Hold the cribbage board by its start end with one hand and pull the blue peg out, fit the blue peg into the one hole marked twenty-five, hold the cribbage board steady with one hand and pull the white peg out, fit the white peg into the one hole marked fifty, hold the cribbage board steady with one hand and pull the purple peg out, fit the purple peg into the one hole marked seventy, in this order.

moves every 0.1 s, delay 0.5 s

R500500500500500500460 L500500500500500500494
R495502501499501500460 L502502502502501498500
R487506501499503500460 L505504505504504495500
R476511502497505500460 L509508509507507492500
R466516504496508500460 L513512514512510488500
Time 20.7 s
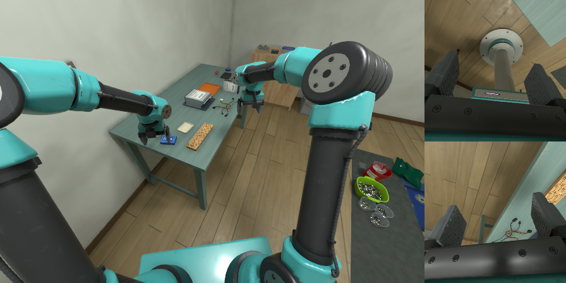C547 R549617413500600499401500486094 L440626368500600500599500513094

R457521505495510500460 L516516517516512487500
R450523505494511500460 L518517518519512488500
R448524505493512500464 L520517518520512490500
R448524505493512501500 L519517518521511492500
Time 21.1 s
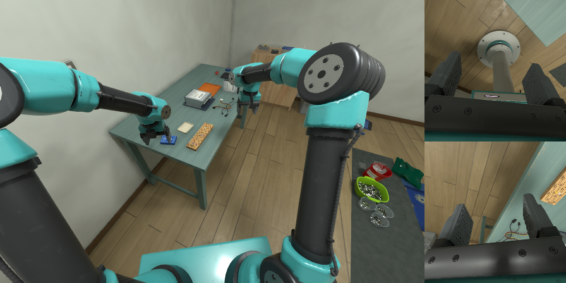C547 R542620414500600496400500492059 L444628371510599508599490505088

R446526505493513501500 L519518519522510496500
R447525505494513501500 L519518519522509499500
R452523504495511502500 L518518517520508501500
R461520503496509502500 L515516514516505503500
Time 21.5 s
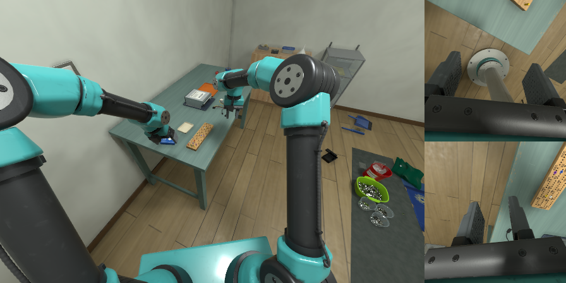C547 R520630416499599487400500510023 L452636379529591531595476482088

R465519502496508502500 L514515513514503504500
R463523501496508502500 L514518514513503505500
R461526499496508502500 L513521514512503506500
R466528497496507502500 L511521512508502504500
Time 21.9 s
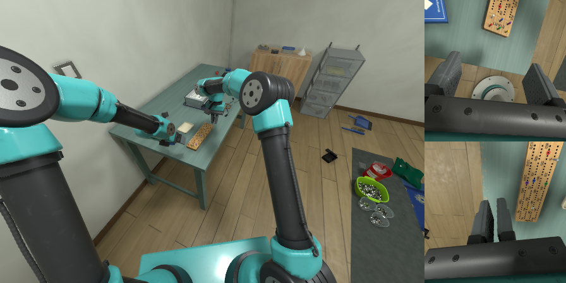C547 R500640417495598479403500525009 L458643386535579551592482465088

R474526495497506502500 L508518509504501502500
R483521494 L504511506502501501500
R491515494
R496509496500501500500
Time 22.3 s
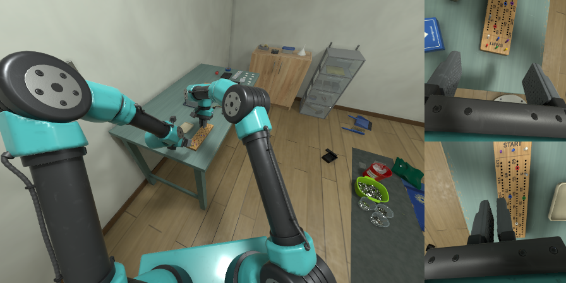C547 R484650417490596474407500537009 L464650392532570564591497458088

R499504499
hold
hold
R500502498 L502507503
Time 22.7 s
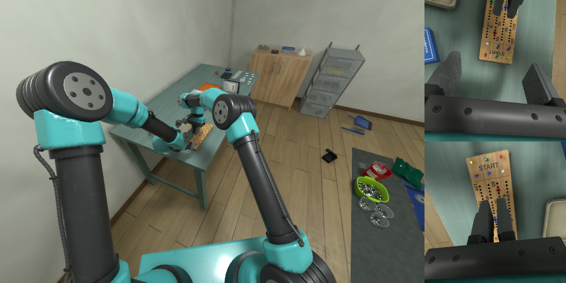C547 R476659415487595472409500542009 L466656395531568566590500457088

R500505496 L505514506
R499507494500499500500 L508521508
R499508492 L509524510
R499510492 L508525510
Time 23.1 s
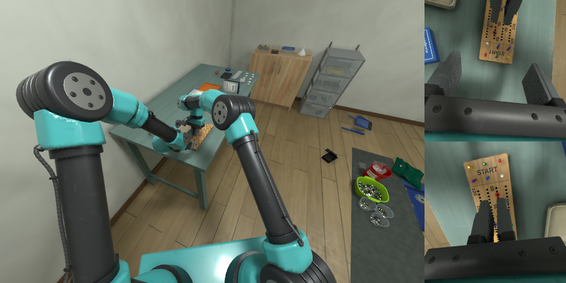C547 R475660414487595472410500543009 L466656395531568566590500457088

R499510492 L506522507
R499509494 L503518505
R499508495 L502514503500500500490
R499507497 L501507502
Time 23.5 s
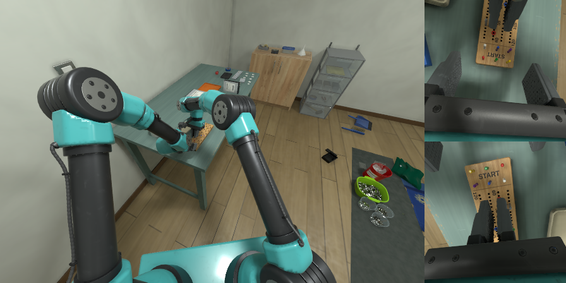C547 R475663412487595472409500542009 L469664399531568566590500457088

R499507497 L500503501500500500478
R500506498
R500505499
R500503500
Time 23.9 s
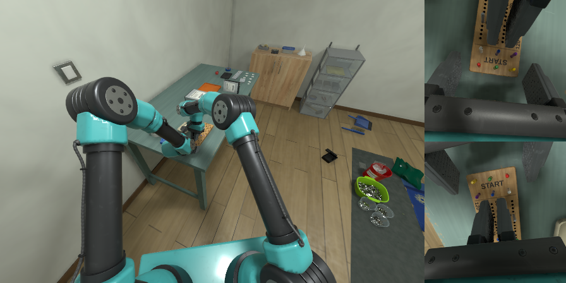C547 R474667409487595472409500542009 L471672401532568566590500457079

R500502500
hold
R500500500500500500491
hold
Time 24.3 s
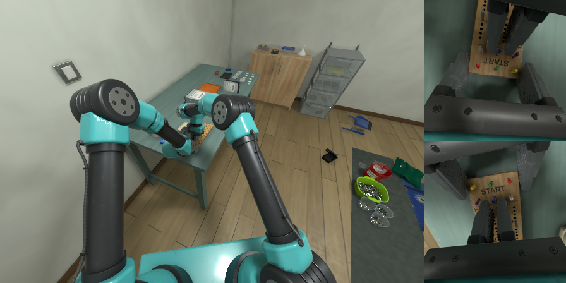C547 R474670408487595472409500542009 L471673401532568566590500457070

hold
hold
hold
hold
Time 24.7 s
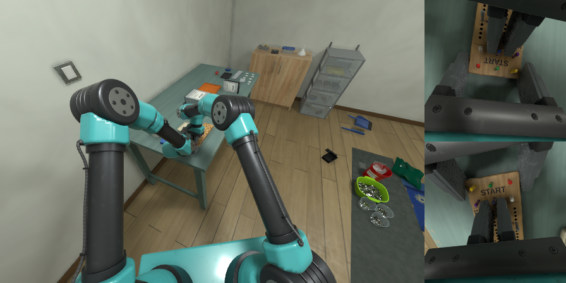C547 R474670408487595472409500542009 L471673401532568566590500457070

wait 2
R500498500
R500495500
R500492500
R500491500
R500493500
hold
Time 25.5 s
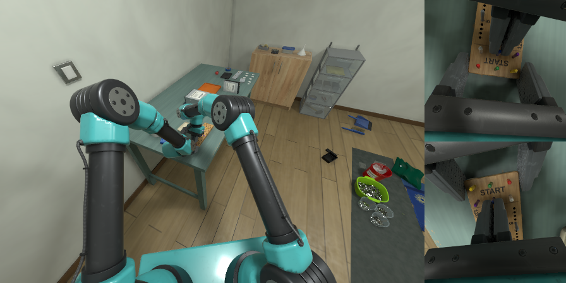C547 R474670408487595472409500542003 L471673401532568566590500457070

hold
hold
R502494505500503500500
R505489512500507500500
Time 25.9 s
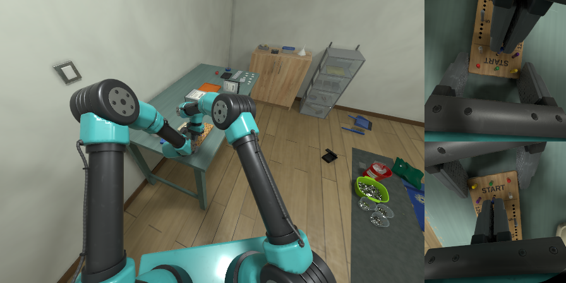C547 R474667408487595472409500542003 L471673401532568566590500457070

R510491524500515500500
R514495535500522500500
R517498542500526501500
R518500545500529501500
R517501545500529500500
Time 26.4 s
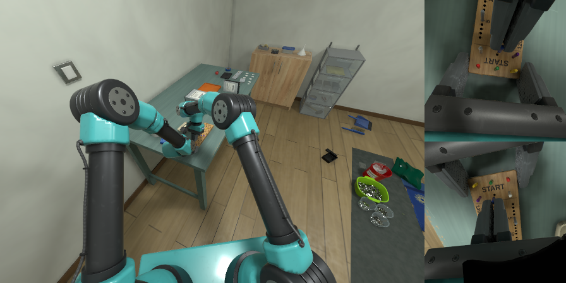C547 R475665410486595473411500545003 L471673401532568566590500457070

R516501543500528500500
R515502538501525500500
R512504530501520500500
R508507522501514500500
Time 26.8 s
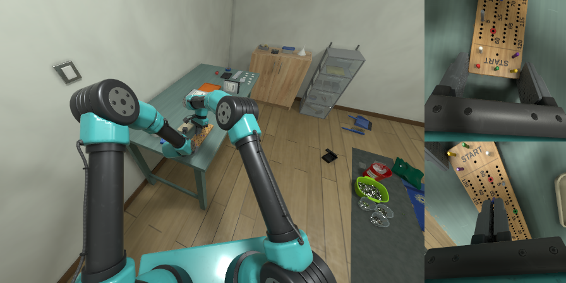C547 R481663426477595478431500572003 L471673401532568566590500457070

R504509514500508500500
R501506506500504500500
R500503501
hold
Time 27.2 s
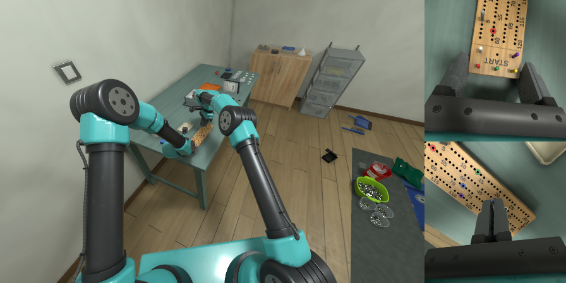C547 R488663443471595489464500593003 L471673401532568566590500457070

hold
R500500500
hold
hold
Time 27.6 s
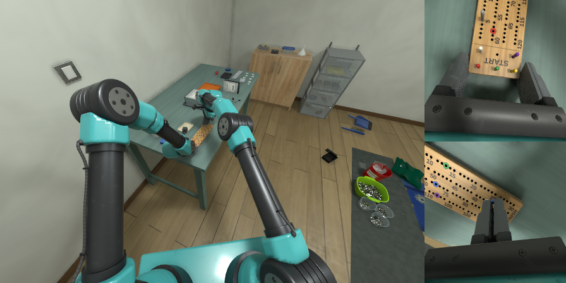C547 R489666448470595492475500597003 L471673401532568566590500457070

R500500500499500503500
R499500501498500506500
R499501501498500507500
R499501501498499507500
R500501500
R500501500499500502500
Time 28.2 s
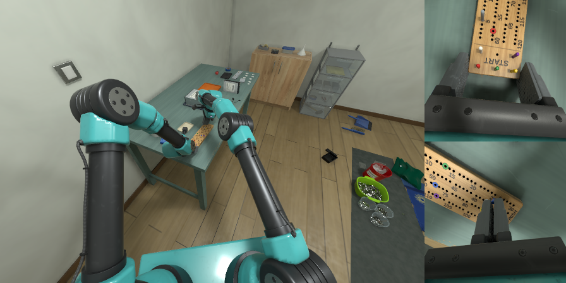C547 R489666448468594492475500597003 L471673401532568566590500457070

R500500500
hold
hold
hold
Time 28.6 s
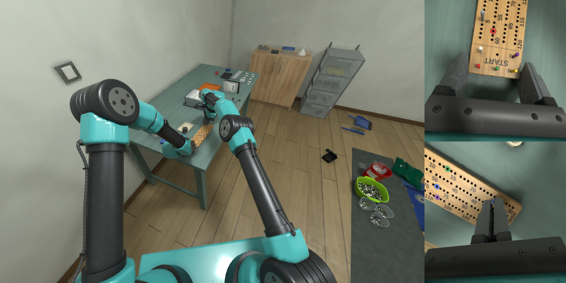C547 R489667448460591489474501597003 L471673401532568566590500457070

R500502500
R499503500
R499504500
R500504500
R500503500
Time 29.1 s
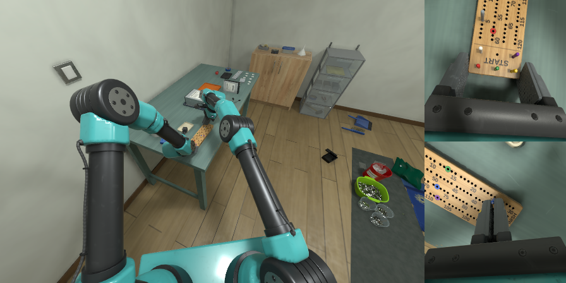C547 R489667448460591488474501597003 L471673401532568566590500457070

R500502500 L500500500
hold
hold
hold
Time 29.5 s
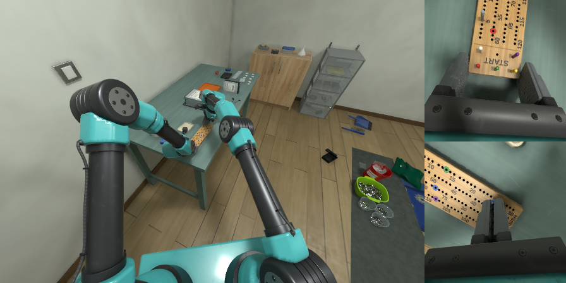C547 R488668448460591488474501597003 L471673401532568566590500457070

R500501500
R500502500
R500503500
R500503500
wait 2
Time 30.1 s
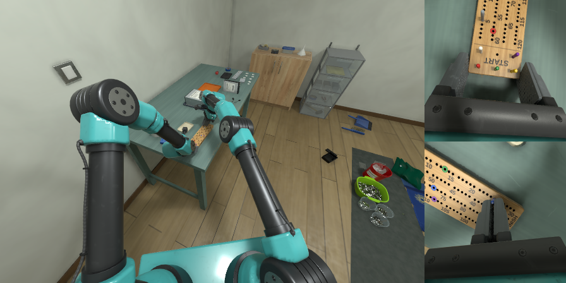C547 R488669448459591488474501597003 L471673401532568566590500457070

R500501500
hold
hold
R500500500500500499510
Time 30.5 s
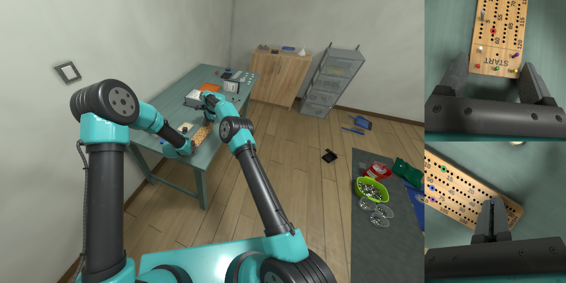C547 R488670448459591488474501597003 L471673401532568566590500457070

R500500500500500499507
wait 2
R500500500501500499500
R500500500502500496500
R500498500502500494500
R500498500502500493500
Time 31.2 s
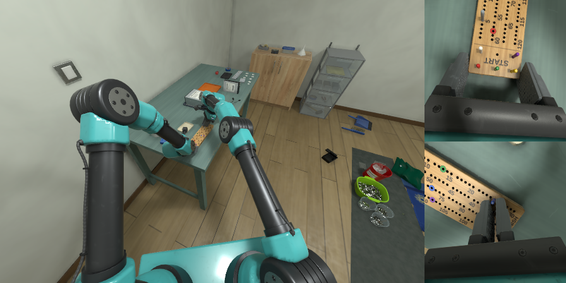C547 R489670448460591488474501597010 L471673401532568566590500457070

R500499500502500492500
R500499500502500492500
R500499500502500493500
R500499500502500494500
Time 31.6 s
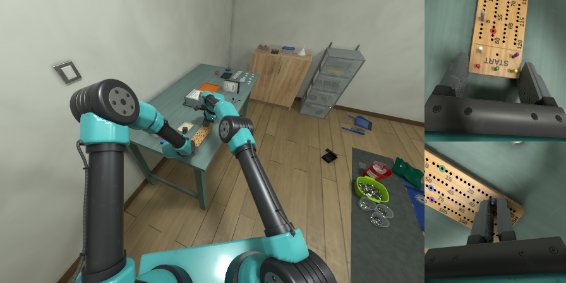C547 R488670448464593490474500597010 L471673401532568566590500457070

R500500500502500495500
hold
hold
hold
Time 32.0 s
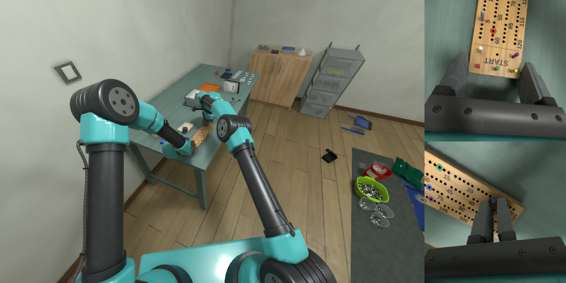C547 R489669448474596493474500597010 L471673401532568566590500457070

R500499500500500500490
hold
hold
hold
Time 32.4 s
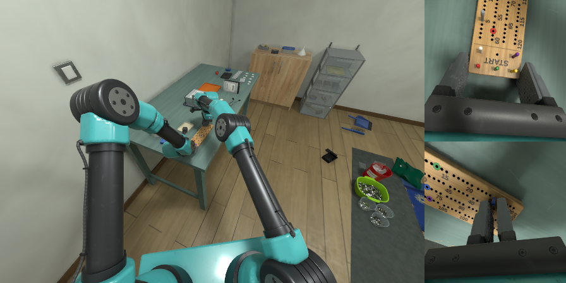C547 R489669448480598495474500597010 L471673401532568566590500457070

hold
hold
R500502500
R500504500
R500506500
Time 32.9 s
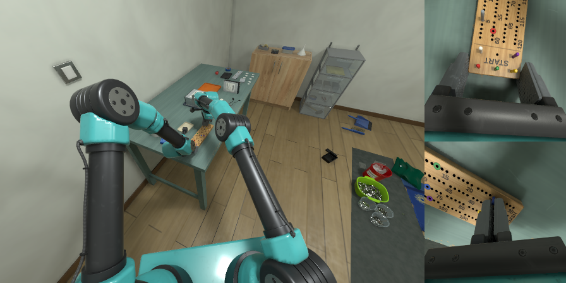C547 R489669448480598495474500597003 L471673401532568566590500457070

R500506500
R500506500
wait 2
R500503500
R500501500500500499510
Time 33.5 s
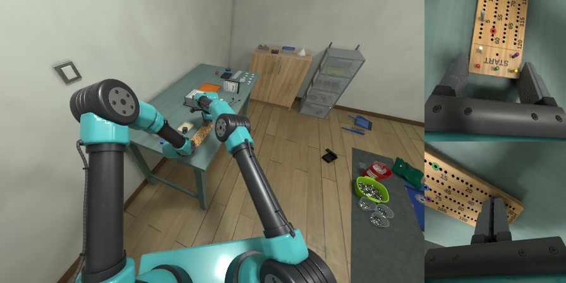C547 R489670448479598495474499597003 L471673401532568566590500457070

R500501500500500499507
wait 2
R500498500
R500493500
R499487498
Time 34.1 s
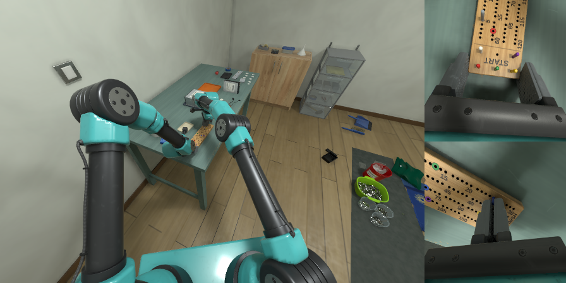C547 R489670448480598495474500597010 L471673401532568566590500457070

R494484489499499501500
R489484478499497502500
R483489464499496503500
R480496455499495504500
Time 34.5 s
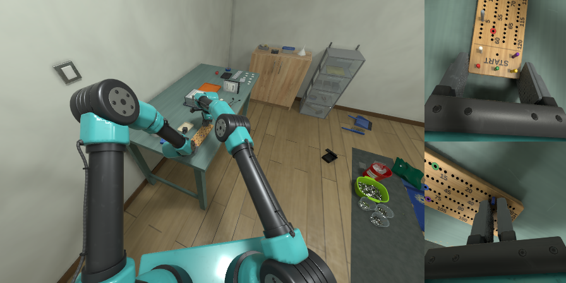C547 R489669448480598495474500597010 L471673401532568566590500457070

R478500452499494504500
R478501453498495504500
R480502460498496504500
R483503466499496503500
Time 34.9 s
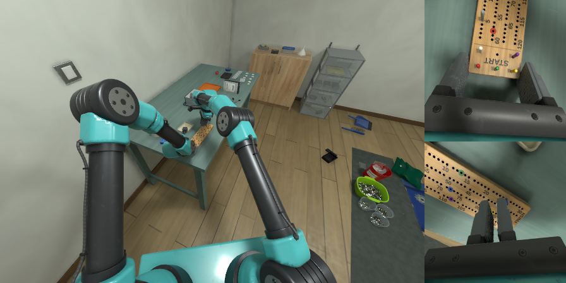C547 R484663439477597493471500596010 L471673401532568566590500457070

R488503475
R492504483
R496503492499500500500
R499501497
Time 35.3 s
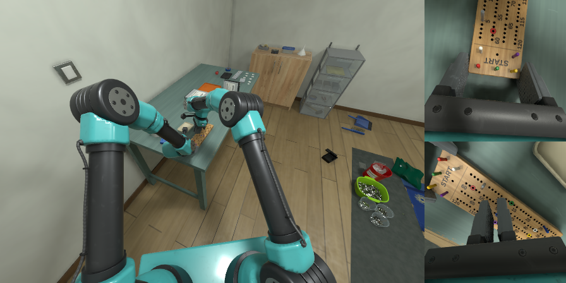C547 R475663419472596489464500593010 L471673401532568566590500457070

hold
hold
hold
R499505498
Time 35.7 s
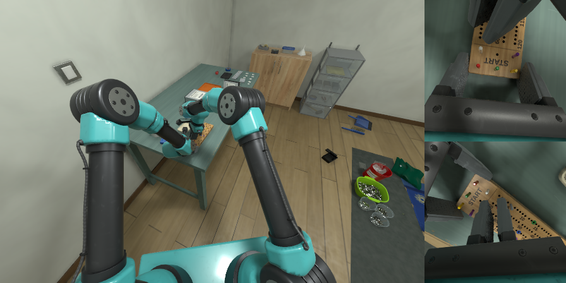C547 R471665411472595488462500592010 L471673401532568566590500457070

R498511495
R498513495
R499511497
R499506499
R500503499
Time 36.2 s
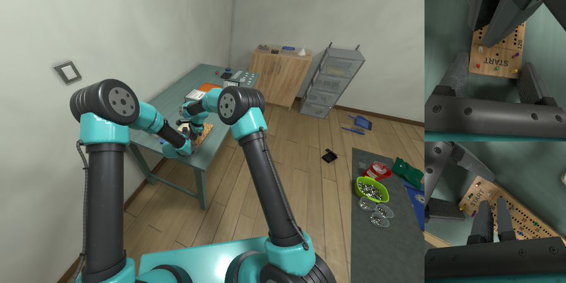C547 R471666410472595488462500592010 L471673401532568566590500457070

hold
R500500500
R500500500500499500490
R500500500
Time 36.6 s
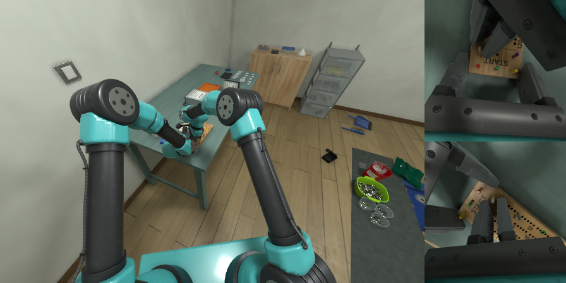C547 R471670409472595488462500592010 L471673401532568566590500457070

hold
hold
hold
hold
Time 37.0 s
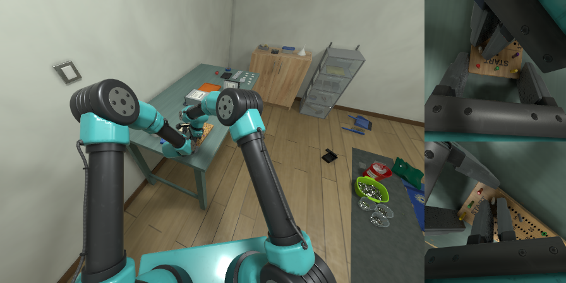C547 R471670409472595488461500592010 L471673401532568566590500457070

R500498500
R500495500
R500492500
R500491500
R500493500
hold
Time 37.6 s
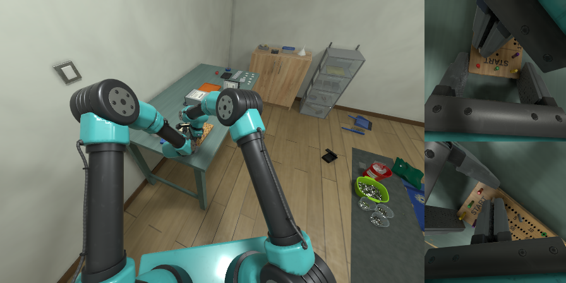C547 R471670409472595488461500592003 L471673401532568566590500457070

hold
hold
R503495505500498500500
R506489511500494500500
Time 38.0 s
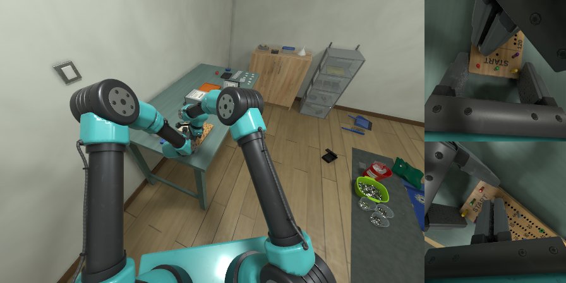C547 R471667409472595488461500592003 L471673401532568566590500457070

R513491521500488500500
R519496530500483500500
R520500532500482500500
R518503530501483500500
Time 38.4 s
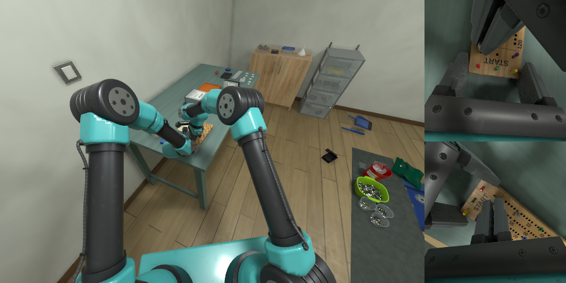C547 R471666410472595488460500592003 L471673401532568566590500457070

R513507521501488500500
R509510513500492500500
R503506505
R501503502
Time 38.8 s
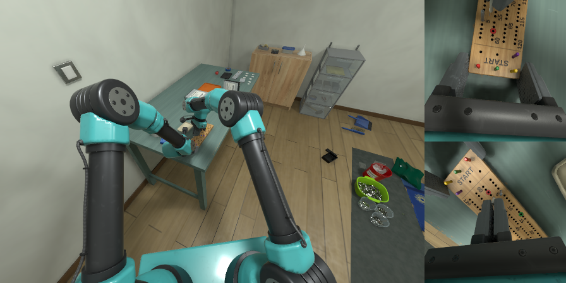C547 R479663423476595481438500578003 L471673401532568566590500457070

hold
hold
hold
R499502501
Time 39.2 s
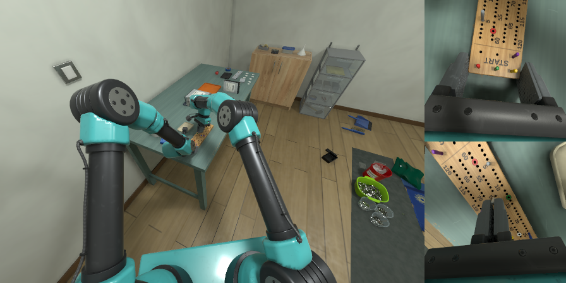C547 R482666428478595479430500572003 L471673401532568566590500457070

R499503501
R500504500
R500503500
R500503500
R500502500
hold
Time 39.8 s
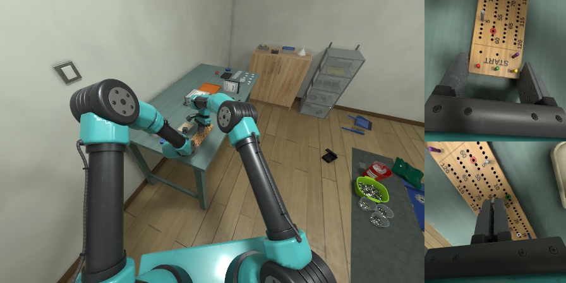C547 R482667428478595479430500572003 L471673401532568566590500457070

hold
hold
R500502500
R500504500
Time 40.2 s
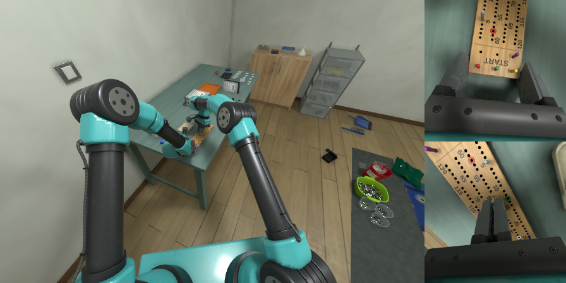C547 R482668428478595479430500572003 L471673401531568566590500457070

R500505500
R500505500
R500505500
R500504500
R500503500
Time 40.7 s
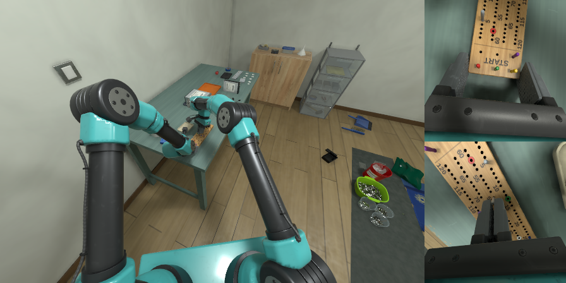C547 R482669428478595479430500572003 L471673401531568566590500457070

hold
hold
R500502500
R500501500500500499510
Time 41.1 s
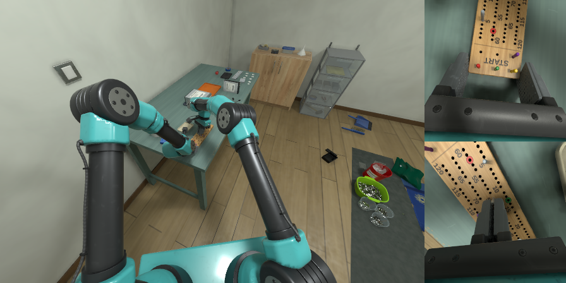C547 R482670428477595479430499572003 L471673401531568566590500457070

R500501500500500500507
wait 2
R500498500
R500493500
R499487499500498499500
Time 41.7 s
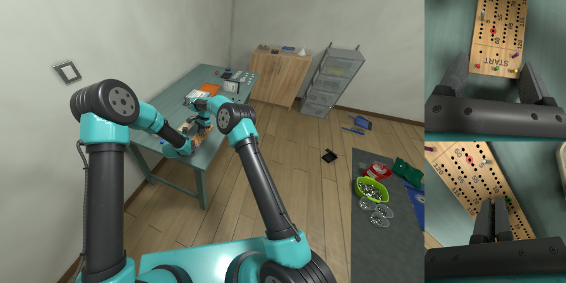C547 R482671428477595478430500572013 L471673401532568566590500457070

R499483495500491499500
R499483489500484500500
R498489484500477500500
R497497481500473500500
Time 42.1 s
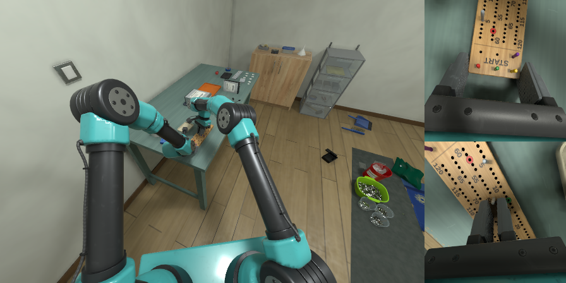C547 R482669428478595479430500571010 L471673401532568566590500457070

R498500480500471500500
R498500479500471499500
R496501479500475499500
R496503481500480500500
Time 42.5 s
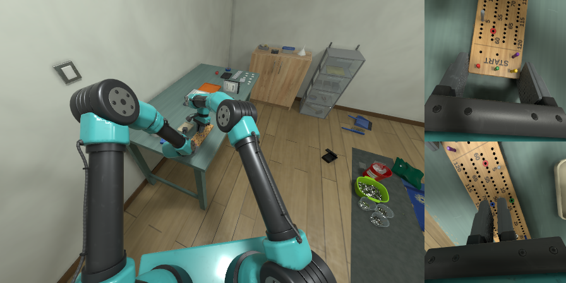C547 R481663423483595474416500554010 L471673401532568566590500457070

R495504483500486500500
R494504485500493500500
R496503491
R499501497
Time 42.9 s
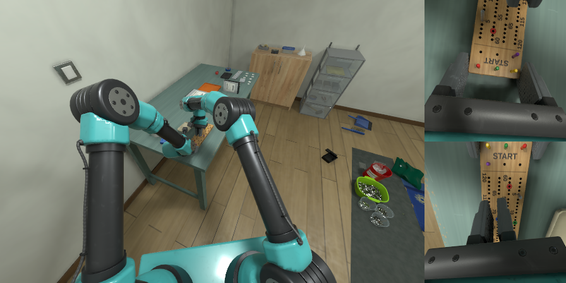C547 R480663414495595470401500515010 L471673401532568566590500457070

R500500499
hold
hold
R499506497
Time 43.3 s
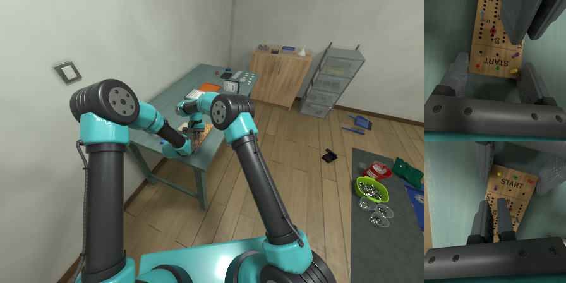C547 R478665408499595470400500502010 L471673401532568566590500457070

R498511495
R498513495
R498511497
R499507499
hold
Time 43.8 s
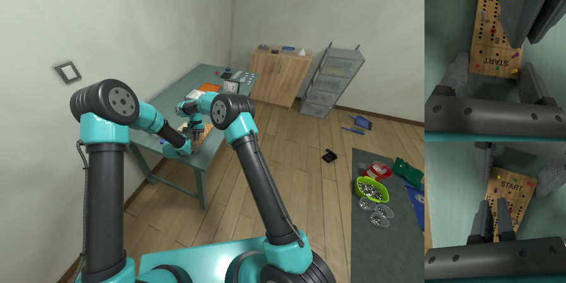C547 R478666408499595470400500502010 L471673401532568566590500457070

hold
R500500500500500500490
hold
hold
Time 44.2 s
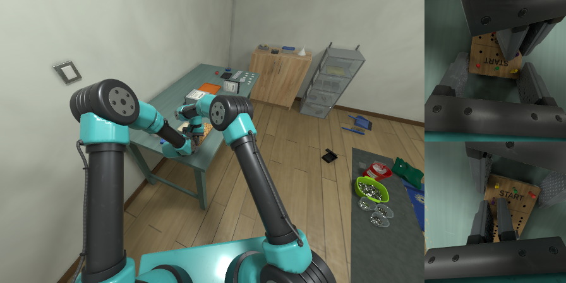C547 R478670406499595470400500502010 L471673401532568566590500457070

hold
hold
hold
R500498500
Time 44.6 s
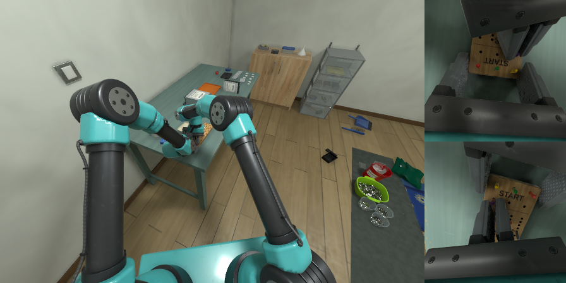C547 R478670406499595470400500502004 L471673401532568566590500457070

R500496500
R500492500
R500490500
R500493500
R500498500
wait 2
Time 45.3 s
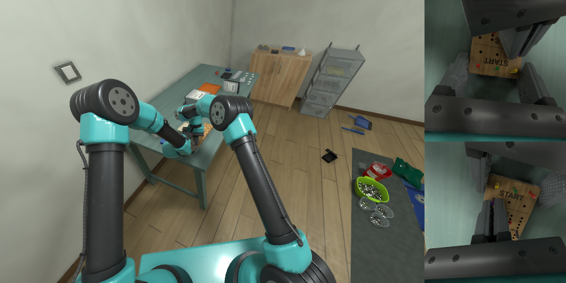C547 R478669406499595470400500502003 L471673401532568566590500457070

R501494501500504500500
R502488503500509500500
R504490506500516500500
R505495509500523500500
R506498510500528500500
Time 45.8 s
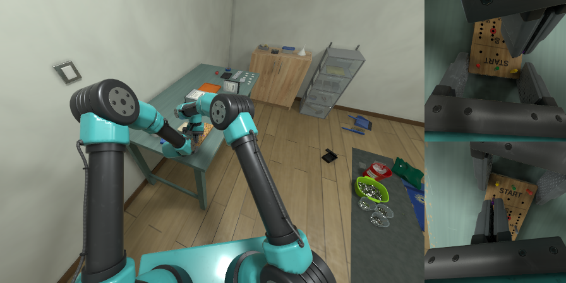C547 R478667406499595470400500502003 L471673401532568566590500457070

R507500510500530501500
R507500511500530501500
R506500510500530500500
R506500509500531500500
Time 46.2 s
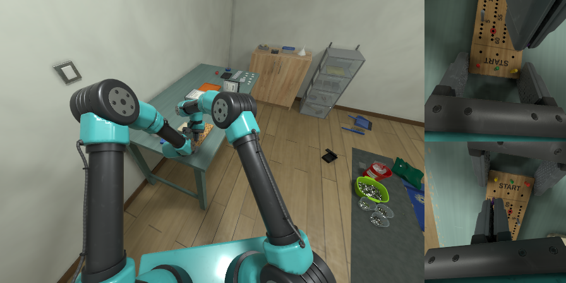C547 R479663408494595470402500521003 L471673401532568566590500457070

R505500509501530500500
R505500509501530500500
R505500509500530501500
R505499509500530501500
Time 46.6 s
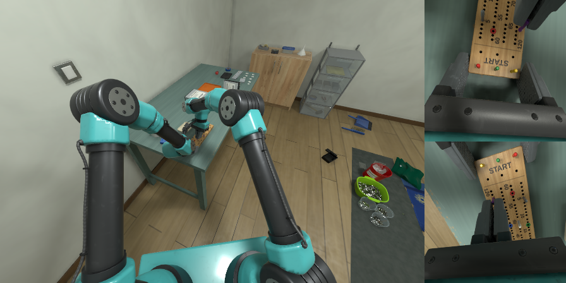C547 R481663413481595476421500561003 L471673401532568566590500457070

R504500508500528500500
R503501507500525500500
R503503506500522500500
R501506504500516500500
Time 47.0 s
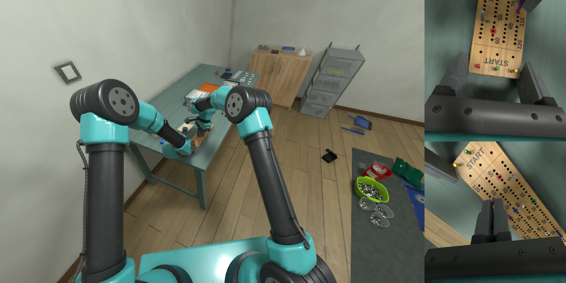C547 R484663417473595487457500590003 L471673401532568566590500457070

R501509503501510500500
R500507501
R500503500
hold
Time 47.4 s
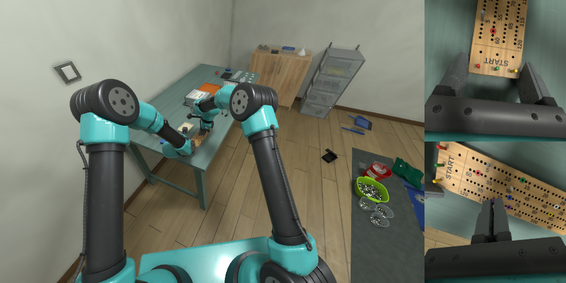C547 R486664420470595500500500600003 L471673401532568566590500457070

hold
R500502500499500499500
R500504501
R500505501
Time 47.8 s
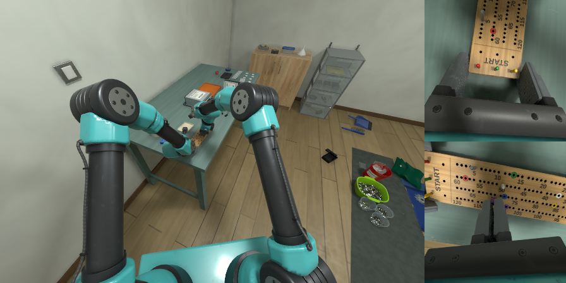C547 R486666421470595504509499600003 L471673401532568566590500457070

R500504500499500500500
hold
R500502500
hold
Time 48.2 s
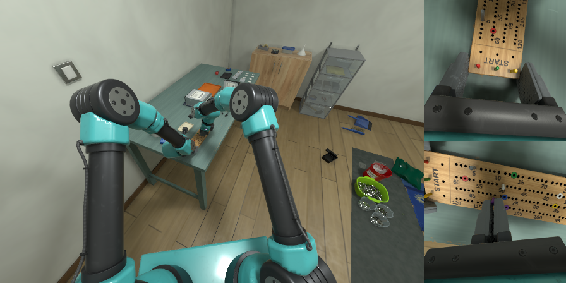C547 R486668421471596503509500600003 L471673401532568566590500457070

hold
hold
R500502500
R500503500
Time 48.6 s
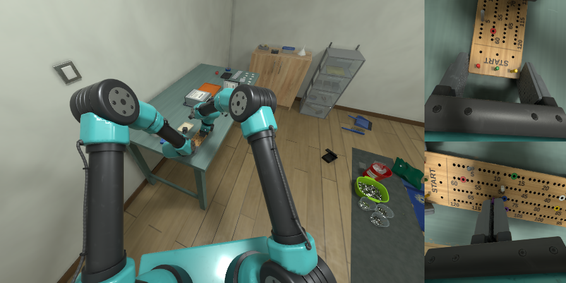C547 R486668421471596502509501600003 L471673401532568566590500457070

R500504500
R500505500
R500505500
R500505500
hold
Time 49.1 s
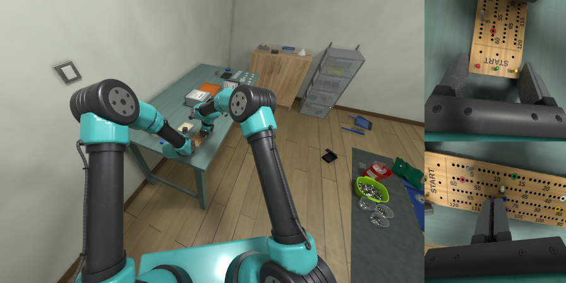C547 R486669421471596502509501600003 L471673401532568566590500457070

hold
hold
R500502500 L500500500500499500512
R500501500500500499510 L500499500500499500524
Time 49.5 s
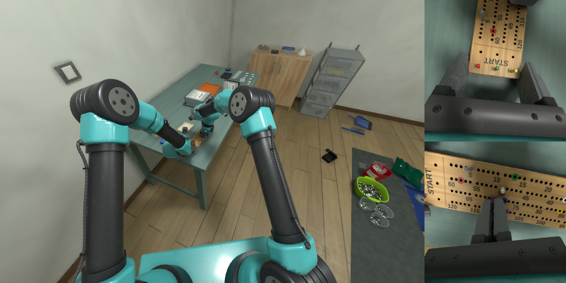C547 R486670421470595502509501600003 L471673401532568566590500457070

R500501500500500499507 L499493498500500500500
R500500500 L498485496
R500492500 L497478494
R501484500 L495473491
R502473499 L489468487
R505466498 L484465484
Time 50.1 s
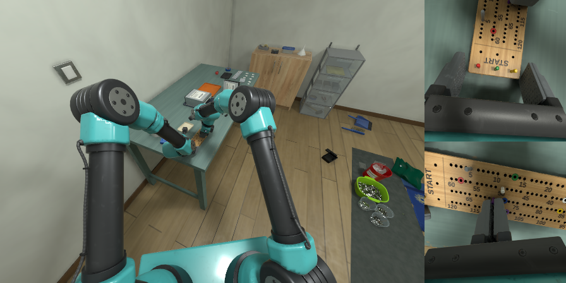C547 R486671421471596502509501600010 L471671401531568566590500457091

R518461496 L480469482
R533463494500500500530 L479477484
R544466492 L483484488
R547471490 L488489492
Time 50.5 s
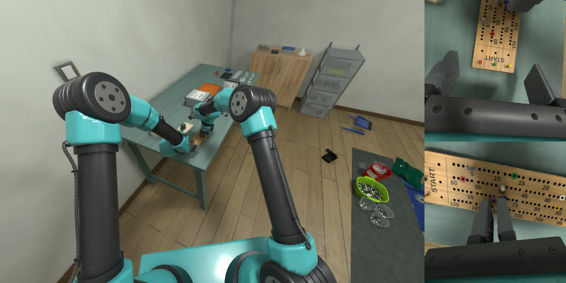C547 R486666421471596502509501600010 L469662398531568566590500457094

R544476491 L494494496
R535480493
R525486495
R517491496
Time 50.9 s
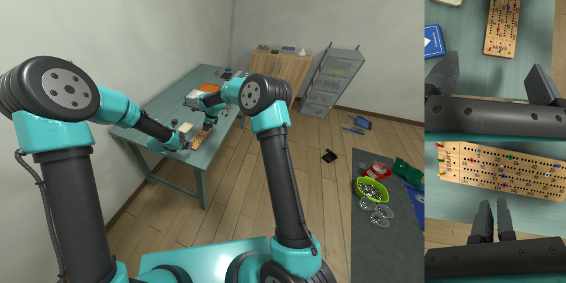C547 R499648419471596503509500600019 L460649390531568566590500457094

R508497499
R503498500
hold
hold
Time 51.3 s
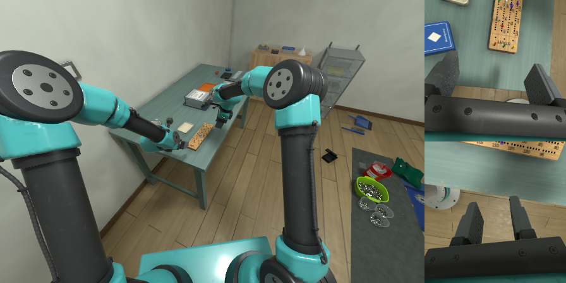C547 R513640416471596502509500600040 L458647389531568566590500457094

hold
hold
hold
hold
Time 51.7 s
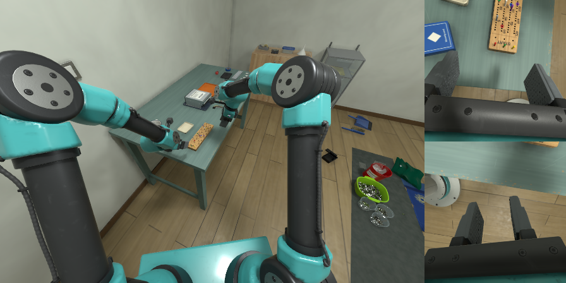C547 R517638415471596502509500600040 L458647389531568566590500457094

hold
hold
hold
hold
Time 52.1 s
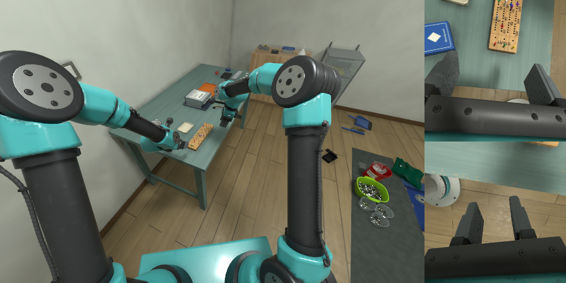C547 R517638415471596502509501600040 L458647389531568566590500457094

hold
hold
hold
hold
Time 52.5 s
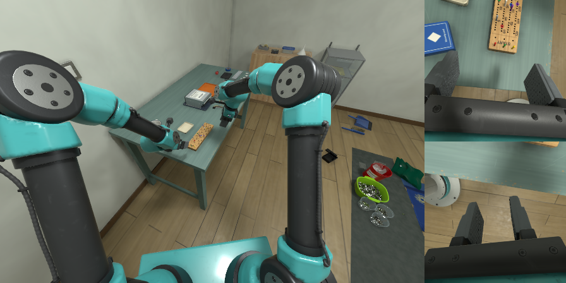C547 R517638415471596502509501600040 L458647389531568566590500457094

done
